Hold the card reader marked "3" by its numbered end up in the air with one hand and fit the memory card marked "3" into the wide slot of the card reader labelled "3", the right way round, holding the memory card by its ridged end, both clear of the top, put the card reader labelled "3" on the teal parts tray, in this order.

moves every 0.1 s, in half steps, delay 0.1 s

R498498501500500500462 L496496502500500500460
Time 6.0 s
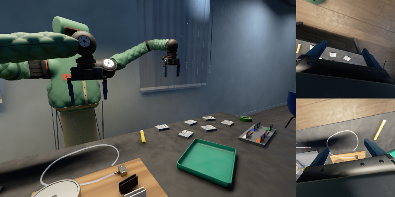C510 R441526385500600500586500551110e325486339 L544507506500600500586500551110e501428623

R504500504499498498500 L502498495500504500460
R513504509499492498500 L509504487500508500460
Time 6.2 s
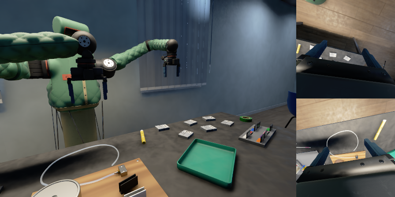C510 R442526385500600500586500551110e325486339 L544507506500600500586500550110e501428623

R531512518498484496500 L521514470500516500500
R553520529499476494500 L537524453500524500460
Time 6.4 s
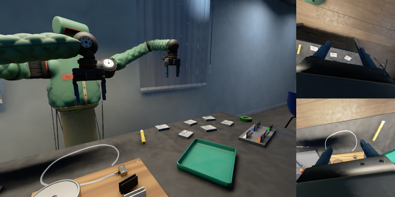C510 R444527386501600500584500554076e327487339 L545508504500600500588500547077e503429622

R568526537497468490500 L547532438500532500460
R575528538497466490500 L552532434499534498475
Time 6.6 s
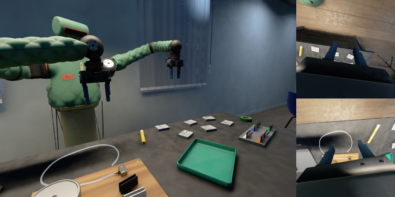C510 R450529389503600499579498562072e332488340 L550511498499600501592501538038e510434618

R577528542496464491500 L550532430499536498500
R573526544496464488500 L550532430499536498500
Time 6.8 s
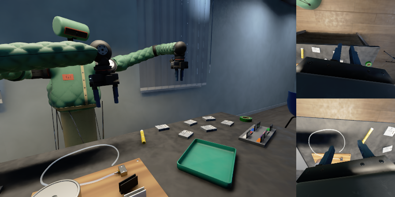C510 R459533393506600499570496572072e339491341 L556515491499600500597500526024e518443613

R564522539496468488500 L543528438499534498500
R550518529498476492500 L533520454499526498500
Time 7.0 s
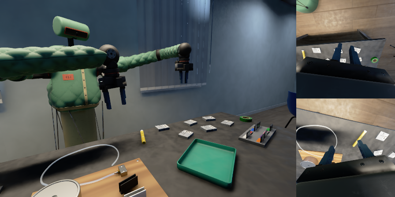C510 R467536398510599499560495580072e347493343 L562519483499600500599501512024e527454606

R539514525497480495500 L526514462499520498500
R536512522497482495500 L524514468499518498500
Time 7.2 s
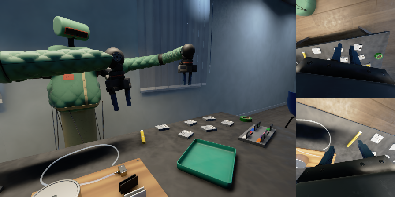C510 R473538401512599499552494585072e352494345 L566521478499600500600501503024e532465602

R542514526498480492500 L528518466499520498500e538688434
R549516527498478492500 L531522460499522498500e533688419
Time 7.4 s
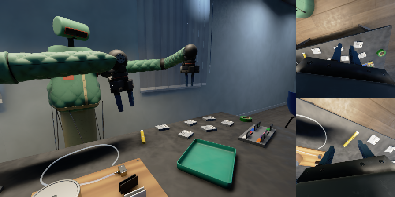C510 R476540403514599499546494588072e356495346 L569523475500600500600500497024e536477598

R550518529498476492500 L533524454500524500500e527658411
R556522532498474492500 L538526445502528499500
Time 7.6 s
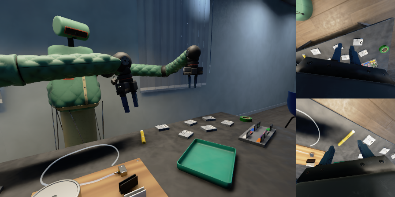C510 R482542406517599500538494592072e360496348 L573526470499600500599501488024e539495591

R566524538497468490500 L544528436501534497500
R572528542496464491500 L549530428499536498500
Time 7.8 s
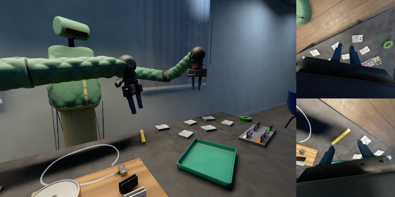C510 R489545410520598501529493596072e365498350 L577529464499600500597501478024e541507583

R572530542496464491500 L552532429499536498500
R572530542496466488500 L551532427499538498500e515532405
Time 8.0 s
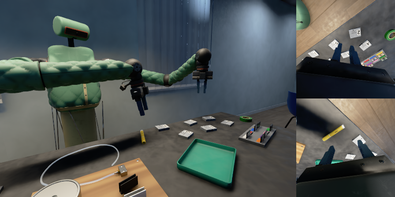C510 R497548414522598502515494599072e371500353 L583533456499600500594501465024e543516572

R571534543496466488500 L551532427499538498500e517500418
R570538541496464488500 L554528428498538496500e516496416
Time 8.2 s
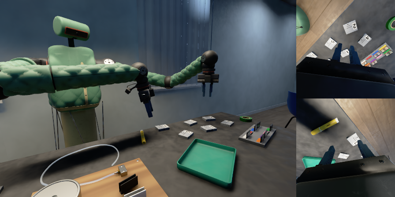C510 R505552418525597504502495600072e377502356 L589537449499600500588501452024e544520563

R566540538497464490500 L553528431498536496500e510512408
R561546537497464490500 L553530431498536496500
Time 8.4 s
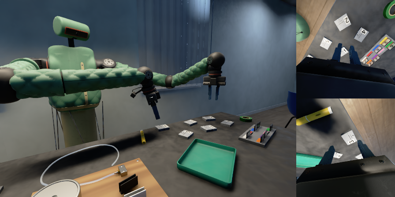C510 R513556422528596507489496599072e383504360 L595541441499600500580501441024e546518556

R554548531497468490500 L548528436499534498500
R539542525497476490500 L536522451499526498500
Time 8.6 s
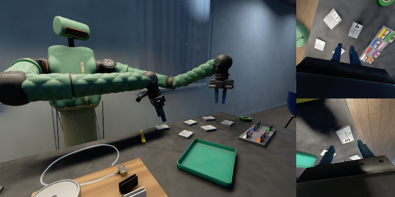C510 R519562426530595510476498597072e388507364 L600545434499600500572501431024e547520547

R524528517498482492500 L523512466499518498500
R509512509 L512500483498510496500
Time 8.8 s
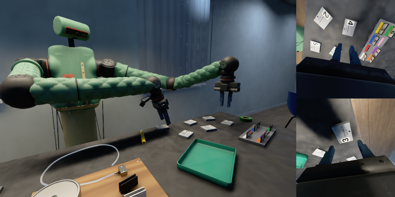C510 R523566428532594511468499595072e391510367 L604548429499600500566501425024e547521539

L502494495
R496496502500500500500
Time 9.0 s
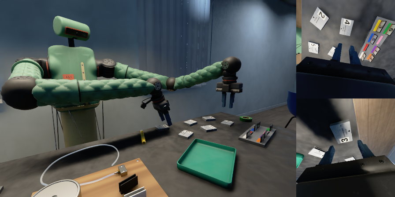C510 R524568429532594512466500594072e392512368 L605548428499600500563500423024e547522537

hold
hold
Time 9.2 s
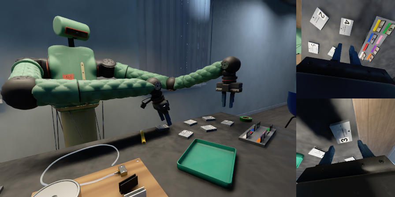C510 R524567429532594512466500594072e392512368 L605548428500600499563500423024e547521537

hold
hold
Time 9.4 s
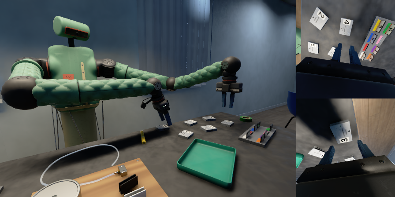C510 R524568429532594512466500594072e392512368 L605548428500600499563500423024e547522537

R496494500 L496492502
L495492503
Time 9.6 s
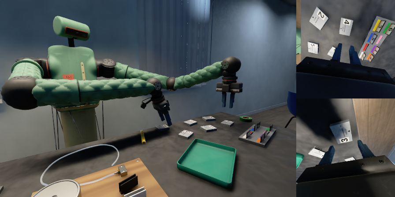C510 R524568429532594512466500594072e392512368 L605548428500600499564500423024e547522537

hold
hold
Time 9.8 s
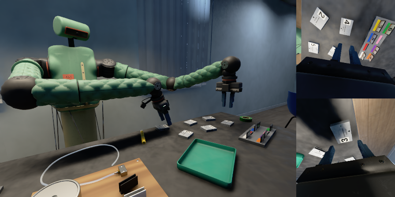C510 R524567429532594512466500594072e392512368 L605547428500600499564500423024e547521537

L500496500
R498498501 L510498497
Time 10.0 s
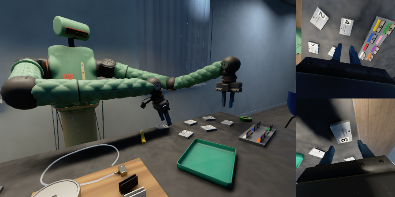C510 R524567429532594512466500594072e392512368 L605547428500600499564500423024e547521537

R498500501 L525500492
R501504502 L549506482
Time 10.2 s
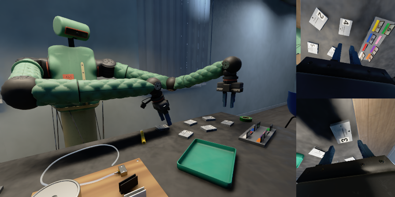C510 R524567429532594512466500594072e392512368 L607548427500600499564500423024e547521536

R501508502 L572512473
R500512500 L587516468
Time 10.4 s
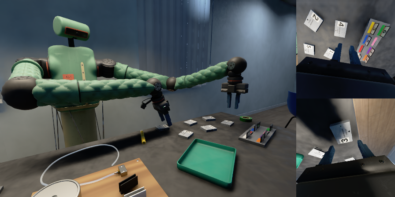C510 R524568429532594512466500594072e392512368 L613549425499600499564500423024e547521532

R498512501 L593516467501502497500
R498512501 L594518469501502497500
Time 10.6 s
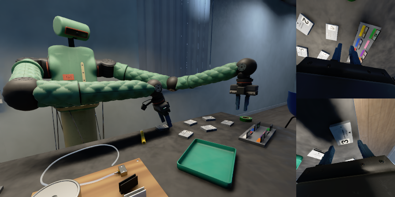C510 R525570429532594512466499594072e392513368 L623551421499600500563500423024e547520523

R497512504 L587524472
R496510502 L560542481
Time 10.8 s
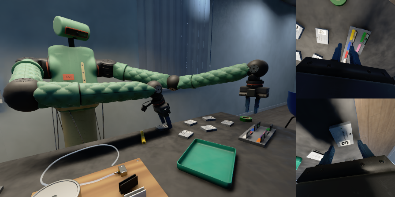C510 R525572429532594512466500594072e392513368 L634554418499600500563501422024e546517512

R496506502 L531556491
R499504503 L513554498
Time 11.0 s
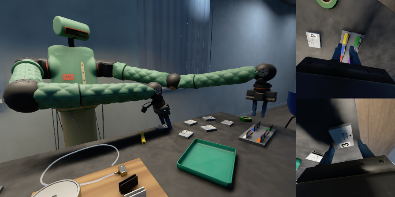C510 R525573429532594512466500594072e392514369 L639559416499600500563501422024e544514502

L503544501
R496498502 L496526502
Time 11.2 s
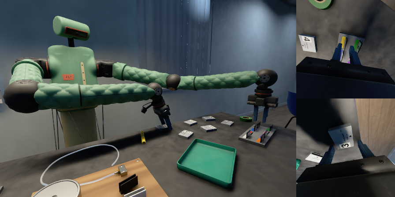C510 R525574429532594512466500594072e392515369 L641565416499600500563500422024e543515499

L495514503
hold
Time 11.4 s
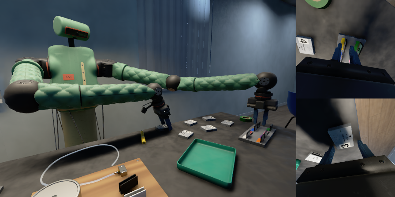C510 R525574429532594512466500594072e392515369 L641568416500600500563500422024e543516498

hold
L494496501
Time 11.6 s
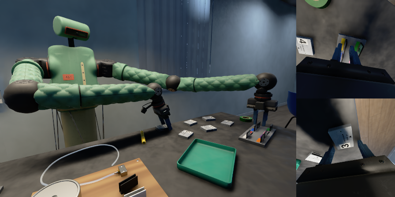C510 R525574429532594512466500594072e392515369 L641569416500600500563500422024e543517498

R498498501
R498498501500500500490 L495496503500500500493
L493494504
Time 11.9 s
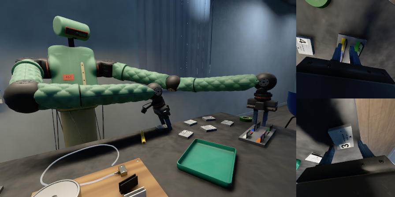C510 R525574429532594512466500594072e392515369 L641569415500600500563500422024e543517498

hold
L493494504
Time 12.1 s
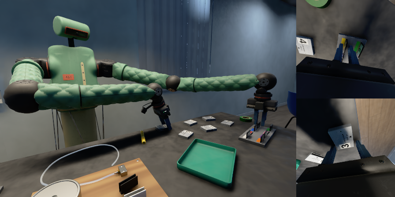C510 R525574429532594512466499594062e392515369 L640569416500600500563500422017e543517499

hold
R497496499499500498460 L495496503500500500483
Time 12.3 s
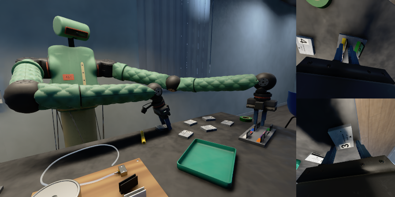C510 R525574429532594512466500594062e392515369 L640569416500600500563500422017e543517499

R498496501500500500460
R498496501500500500490
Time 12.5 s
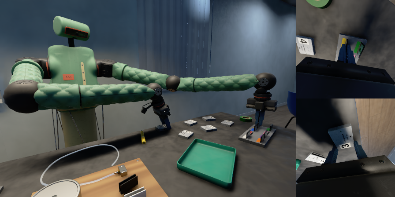C510 R525574429532594512466500594049e392515369 L640569416500600500563500422003e543517499

R496496502500500500490
R496496502500500500490
hold
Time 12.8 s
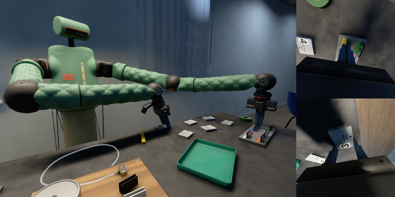C510 R525574429532594512466500594049e392515369 L640569416500600500563500422003e543517499

R498496501
hold
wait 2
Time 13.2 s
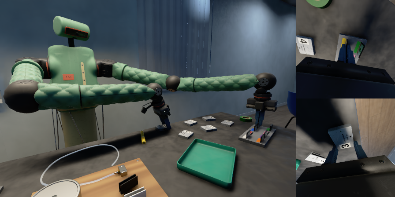C510 R525574429532594512466499594049e392515369 L640569416500600500563500422003e543517499

hold
R498486501 L496484502
R497474499 L495468503
R499452498502502499500 L489444501499498503500
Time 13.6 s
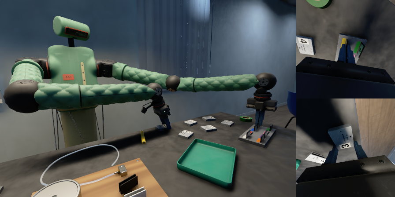C510 R525574429532594512466499594049e392514369 L640568416500600500563500422003e543517499

R504436494504508498500 L483428502500494504500
R512432483507516496500 L466424499502484513500
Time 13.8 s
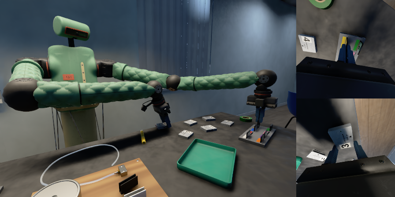C510 R525570429532594513466499594049e392512368 L640563416499600500563501422003e544515500

R519444475511524495500 L448436499504476521500
R525458470513530496500 L439454495505470524500e490480462
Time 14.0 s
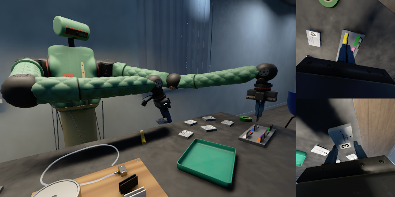C510 R526563427534593513471497596049e392509367 L637555416496600501567503426003e544513500

R525472470513530496500 L439470495505470524500e490488467
R525478470513530494500 L439474495504468525500
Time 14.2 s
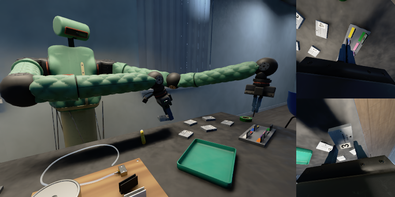C510 R529558424537592514481493598049e392509367 L631551415487599501574510433003e544512500

R523480470513530494500e504520509 L437476496504470525500
R523480470513530494500e508524512 L437476496504470525500
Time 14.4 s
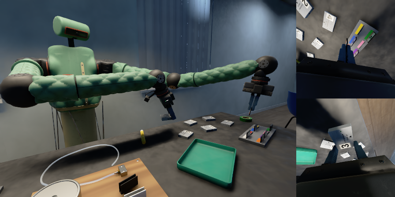C510 R532556421540591514492488599049e392509367 L625548414479598501580518442003e544513500

R523482470513528496500 L439474495504470525500e496496484
R523482470513528496500 L439476495505470524500e503484496
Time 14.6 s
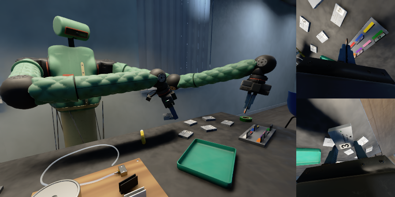C510 R535554418543589514503483599049e392511367 L619546414470596499584526451003e544515501

R525480470514530493500 L439474495506468526500e503480505
R523482470513530494500 L441472494504468525500e504488503
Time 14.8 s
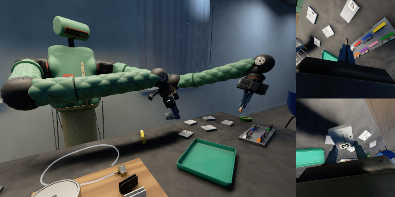C510 R538553414545588514513478597049e392512368 L613544413463593498586534461003e545514504

R524482468513530494500 L441472494504468525500e501496506
R524482468513530494500 L440472492504468525500e501498511
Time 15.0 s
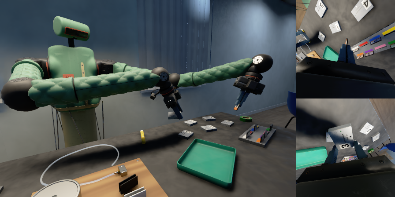C510 R541552411549586513523473594049e392513368 L607541412455589495586542472003e546513507

R523484470513530494500 L440474492504470525500e504494516
R522482469513530496500 L442472491502470526500e504494518
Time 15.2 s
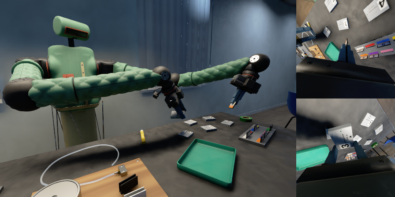C510 R543550408552585511532468589049e392513369 L601539411448585491585550482003e547513511

R523480470513528496500 L445472492502468526500e502506517
R525480470513528494500 L443474493504468525500
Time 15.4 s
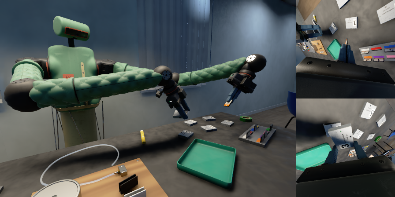C510 R546549404554583510542463583049e393514369 L595536410442580486582557492003e548512516

R525482470514530493500 L442474491504468525500
R522482469513530494500 L444474490504470525500
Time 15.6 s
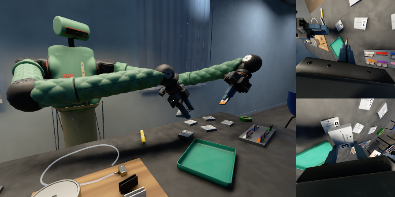C510 R549547401557582508549459577049e394514370 L589534409437575480577564502003e548513521

R521482467513530494500 L443472488504468525500
R522480469513530494500 L439476486504468525500
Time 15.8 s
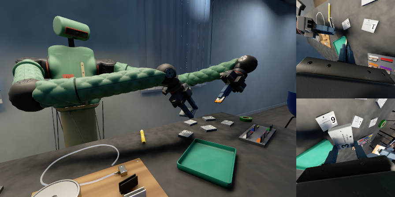C510 R552545397559580506556454568049e395514371 L584531408434570474570570511003e548516525

R521482467513530496500 L436484485504470525500
R521482471513528496500 L437498482502476521500
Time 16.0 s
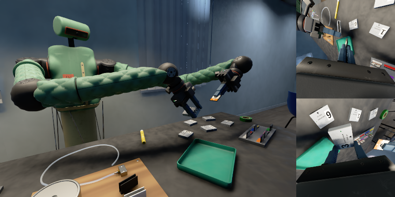C510 R555544394561579503562449560049e396514372 L578529406431565467562576520003e548518529

R518484473511524495500 L442510478501482515500
R512488480507518496500 L460512482
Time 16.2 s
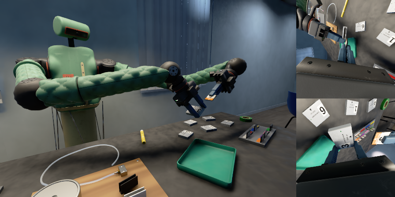C510 R557542391562578501567446550049e398514373 L571529404430560462554580526003e547521533

R505490488504510498500 L477508489501496502500e497510486
R500492496502506499500 Le499504485
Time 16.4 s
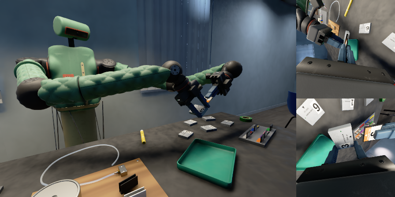C510 R559541388563577499570443543049e398513373 L567531402429558459550582529003e547523535

L496498500
R496496502
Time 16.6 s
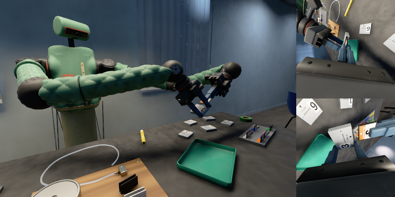C510 R560541387564577498571443541049e399513374 L566531402430558459550582529003e547522535

hold
hold
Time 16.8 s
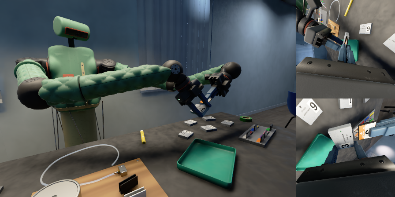C510 R560541388564577497571443541049e399513374 L566531402430558459550582529003e547523535

L490500498498500501500
L484504495497502504500
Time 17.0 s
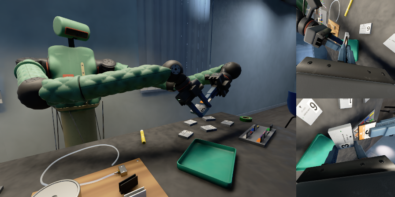C510 R560541387564577497571443541049e399513374 L566532402430558459550582529003e547523535

L487504496
L492500497
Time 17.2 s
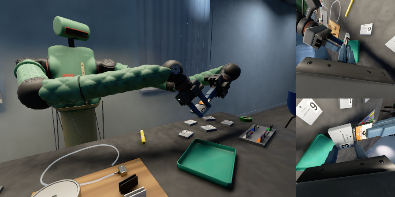C510 R560541387564577497571443541049e399513374 L564533401428556459549583528003e546524535

L496498500
hold
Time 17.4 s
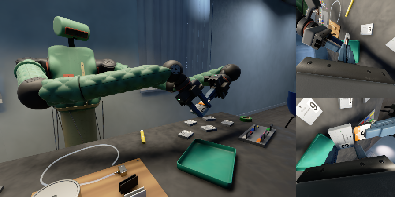C510 R560541387564577498571443541049e399513374 L564533400428556459549583528003e546524535

hold
L496498500
L494500501501498497500
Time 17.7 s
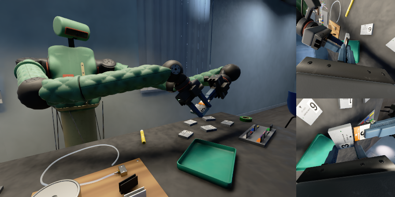C510 R560541388564577497571443541049e399513374 L564533400428556459549583528003e546524535

L490502498
L489502496
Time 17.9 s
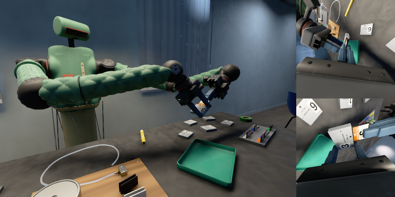C510 R560541387564577498571443541049e399513374 L563534400429557458549582529003e546524535

L486504494
L484506495
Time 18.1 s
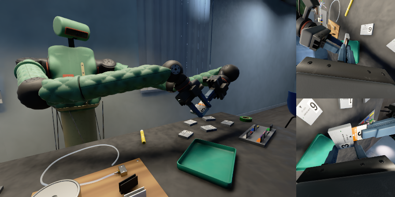C510 R560541387564577497571443541049e399513374 L562534400429557458549582529003e546524535

L483508493
L483508493
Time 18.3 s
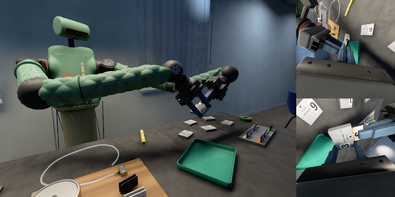C510 R559541387563577498571443541049e399513374 L561535399429557458549582529003e546525535

L480510492
R500492504501500497500 L479510490
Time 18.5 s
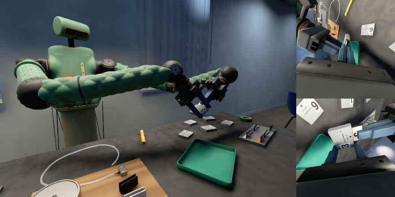C510 R559542387563578497571444542049e399513374 L560536398429557458549582529003e546525535

hold
L487502496
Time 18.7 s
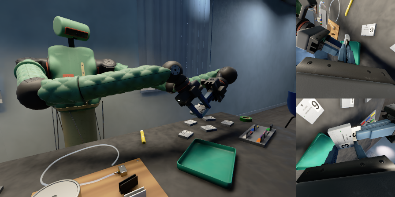C510 R559542387563578497571444542049e398513373 L559537398430557458549582529003e546526535

L494498501
L500492504
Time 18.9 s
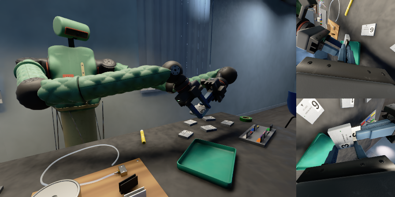C510 R559542387563578497571444542049e398513373 L559537398430557458549582529003e546526535

L503490505
L504490504
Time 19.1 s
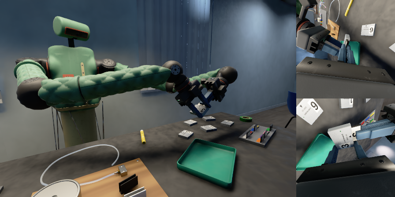C510 R559541387564577497571443542049e399513374 L560536399429557458549582529003e546526535

hold
hold
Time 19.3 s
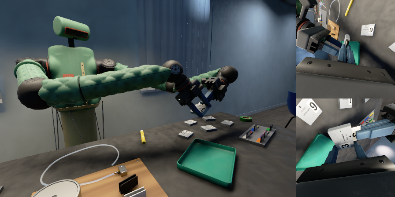C510 R560541388564577498571443541049e399513374 L560536399429557458549582529003e546526535

hold
L499494503500500500521
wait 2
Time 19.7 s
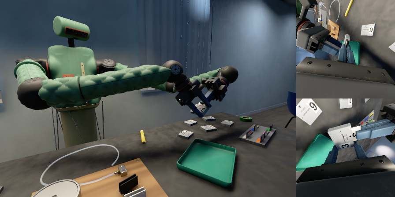C510 R560541388564577498571442541049e399513374 L560536399429557458549582529003e546526535

hold
hold
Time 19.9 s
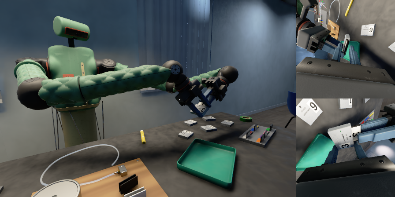C510 R560541388564577498571443542049e399513374 L561536399429557458549582529024e546526535

L498496501
L502492504
L509486509
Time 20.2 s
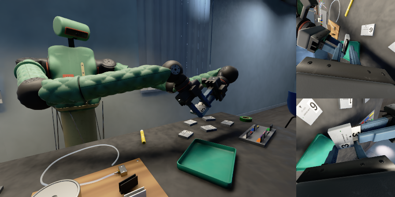C510 R560541388564577498571443542049e399513374 L561536399429557458549582529024e546526535

R496498496498498501500 L523474515
R493504486496496504500 L539462525e504482485
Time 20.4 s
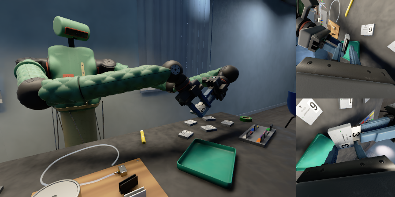C510 R560541387564577498571443542049e399513374 L562535400429557458549582529024e546525535

R486514467490492512500 L553452534
R479524445485488519500 L562444538
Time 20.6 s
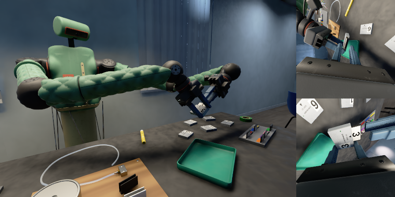C510 R559542386563578497571444543049e399513374 L566531402429557458549582529024e547523535

R474532430480484523500 L559446537
R472534422479482526500 L556448537
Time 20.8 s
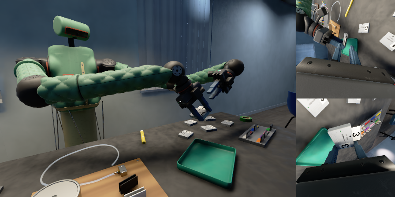C510 R557545381558581496572451549049e399511373 L573526406429557458549582529024e547520536

R470534423478482527500e530488525 L543460528
R470534423478482527500 L530468519
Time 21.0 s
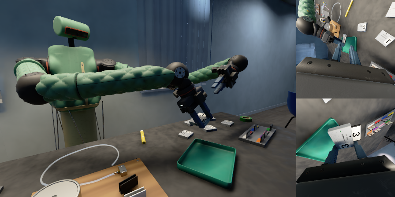C510 R555549372550586493573462558049e400508373 L579521410429557458549582529024e548517535

R472534422478482527500 L514482511
R471532420478482527500 L503490505
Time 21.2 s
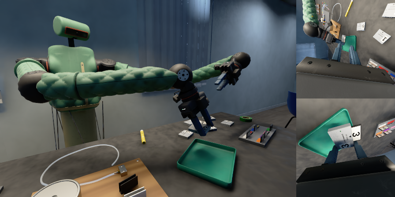C510 R552554364542590489571474565049e401507374 L583518412429557458549582529024e548516534

R473540428479482524500
R477556445482486518500
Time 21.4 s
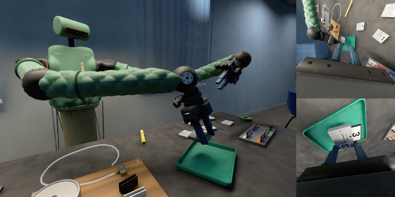C510 R550557355534593484568487572049e403504376 L584517412429557458549582529024e548515534

R485560465488492513500
R490554485
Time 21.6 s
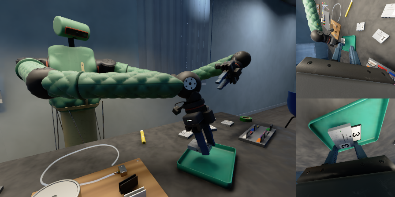C510 R548563349528594480565497576049e405505378 L584517412429557458549582529024e548515534

R496536500
R496520502 L496494502
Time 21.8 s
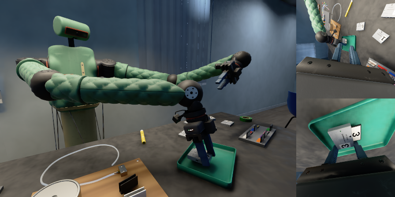C510 R547570346526594479564500577049e406507379 L584517412429557458549582529024e548515534

R496506502
hold
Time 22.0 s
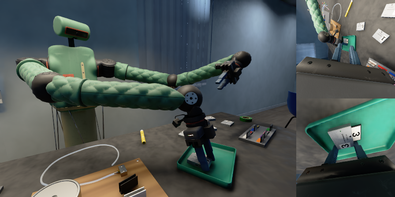C510 R547573346526594478564500577049e406508380 L584517412429557459549582529024e548515534

hold
hold
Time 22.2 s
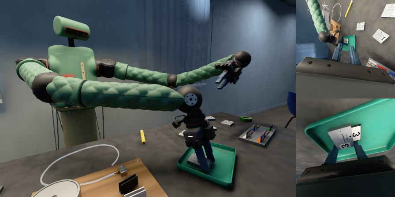C510 R547573346526594478564500577049e406509380 L584517412429557458549582529024e548515534

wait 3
R495494503
hold
hold
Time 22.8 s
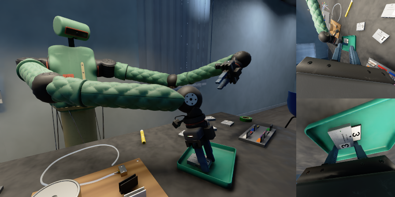C510 R547573347526594478564500577049e406509380 L584517412429557458549582529024e548515534

hold
R496496502500500500519
hold
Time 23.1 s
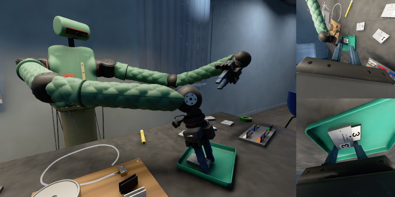C510 R547573347526594478564500577049e406509380 L584517412429557458549582529024e548515534

hold
hold
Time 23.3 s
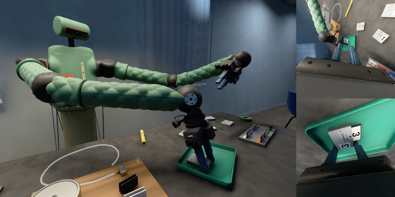C510 R547573347526594478564500577061e406509380 L584517412429557458549582529024e548515534

hold
hold
R496490502
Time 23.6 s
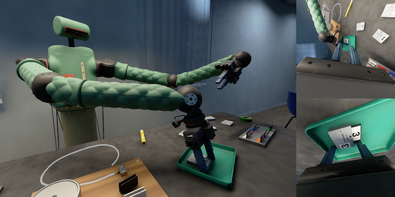C510 R547573347526594478564500577068e406509380 L584517412429557458549582529024e548515534

R495480503
R493462504
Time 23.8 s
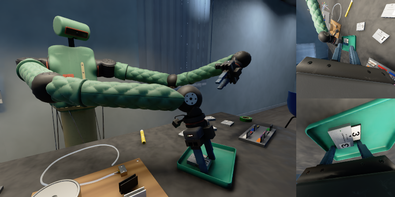C510 R547573347526594478564500577068e406509380 L584517412429557458549582529024e548515534

R491440504
R490420507
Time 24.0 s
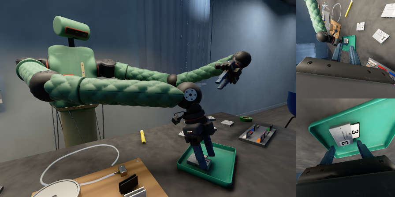C510 R546568347526594478564500577068e406507379 L584517412429557458549582529024e548515534

R488410508
R489410510e511472508
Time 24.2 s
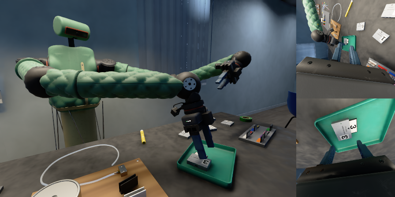C510 R545560348526594478564500577068e404503376 L584517412429557458549582529024e548515534

R489414510
R489434505
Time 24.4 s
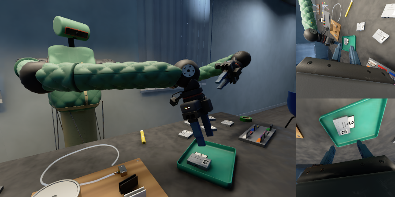C510 R545551349526594478564500577068e403499374 L584517412429557458549582529024e548515534

R493452504
R495472503
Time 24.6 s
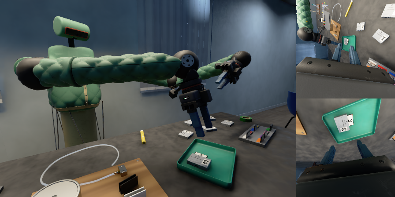C510 R544545349526594478564500577068e402496373 L584517412429557458549582529024e548515534

hold
hold
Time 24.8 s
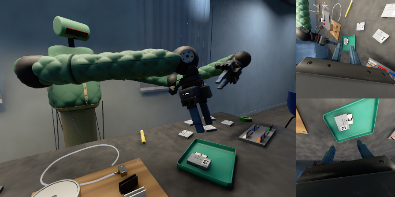C510 R544542349526594478564500577068e402494373 L584517412429557458549582529024e548516534

hold
hold
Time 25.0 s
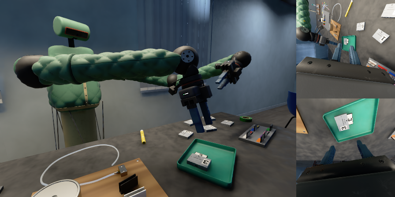C510 R544543349526594478564500577068e402494373 L584517412429557458549582529024e548516534

hold
hold
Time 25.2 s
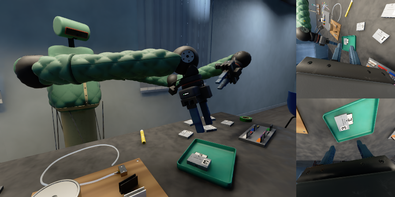C510 R544543349526594478564500577068e402494373 L584517412429557458549582529024e548516534

hold
hold
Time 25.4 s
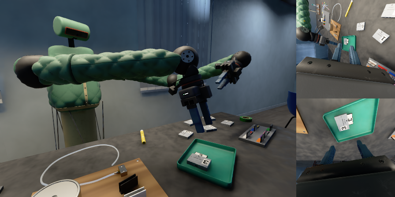C510 R544543349526594478564500577068e402494373 L584517412429557458549582529024e548515534

hold
hold
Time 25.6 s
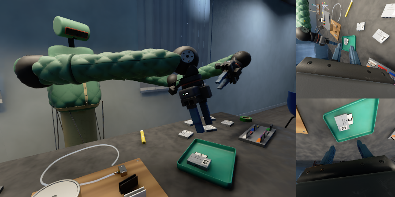C510 R544543349526594478564500577068e402494373 L584517412429557458549582529024e548515534

done
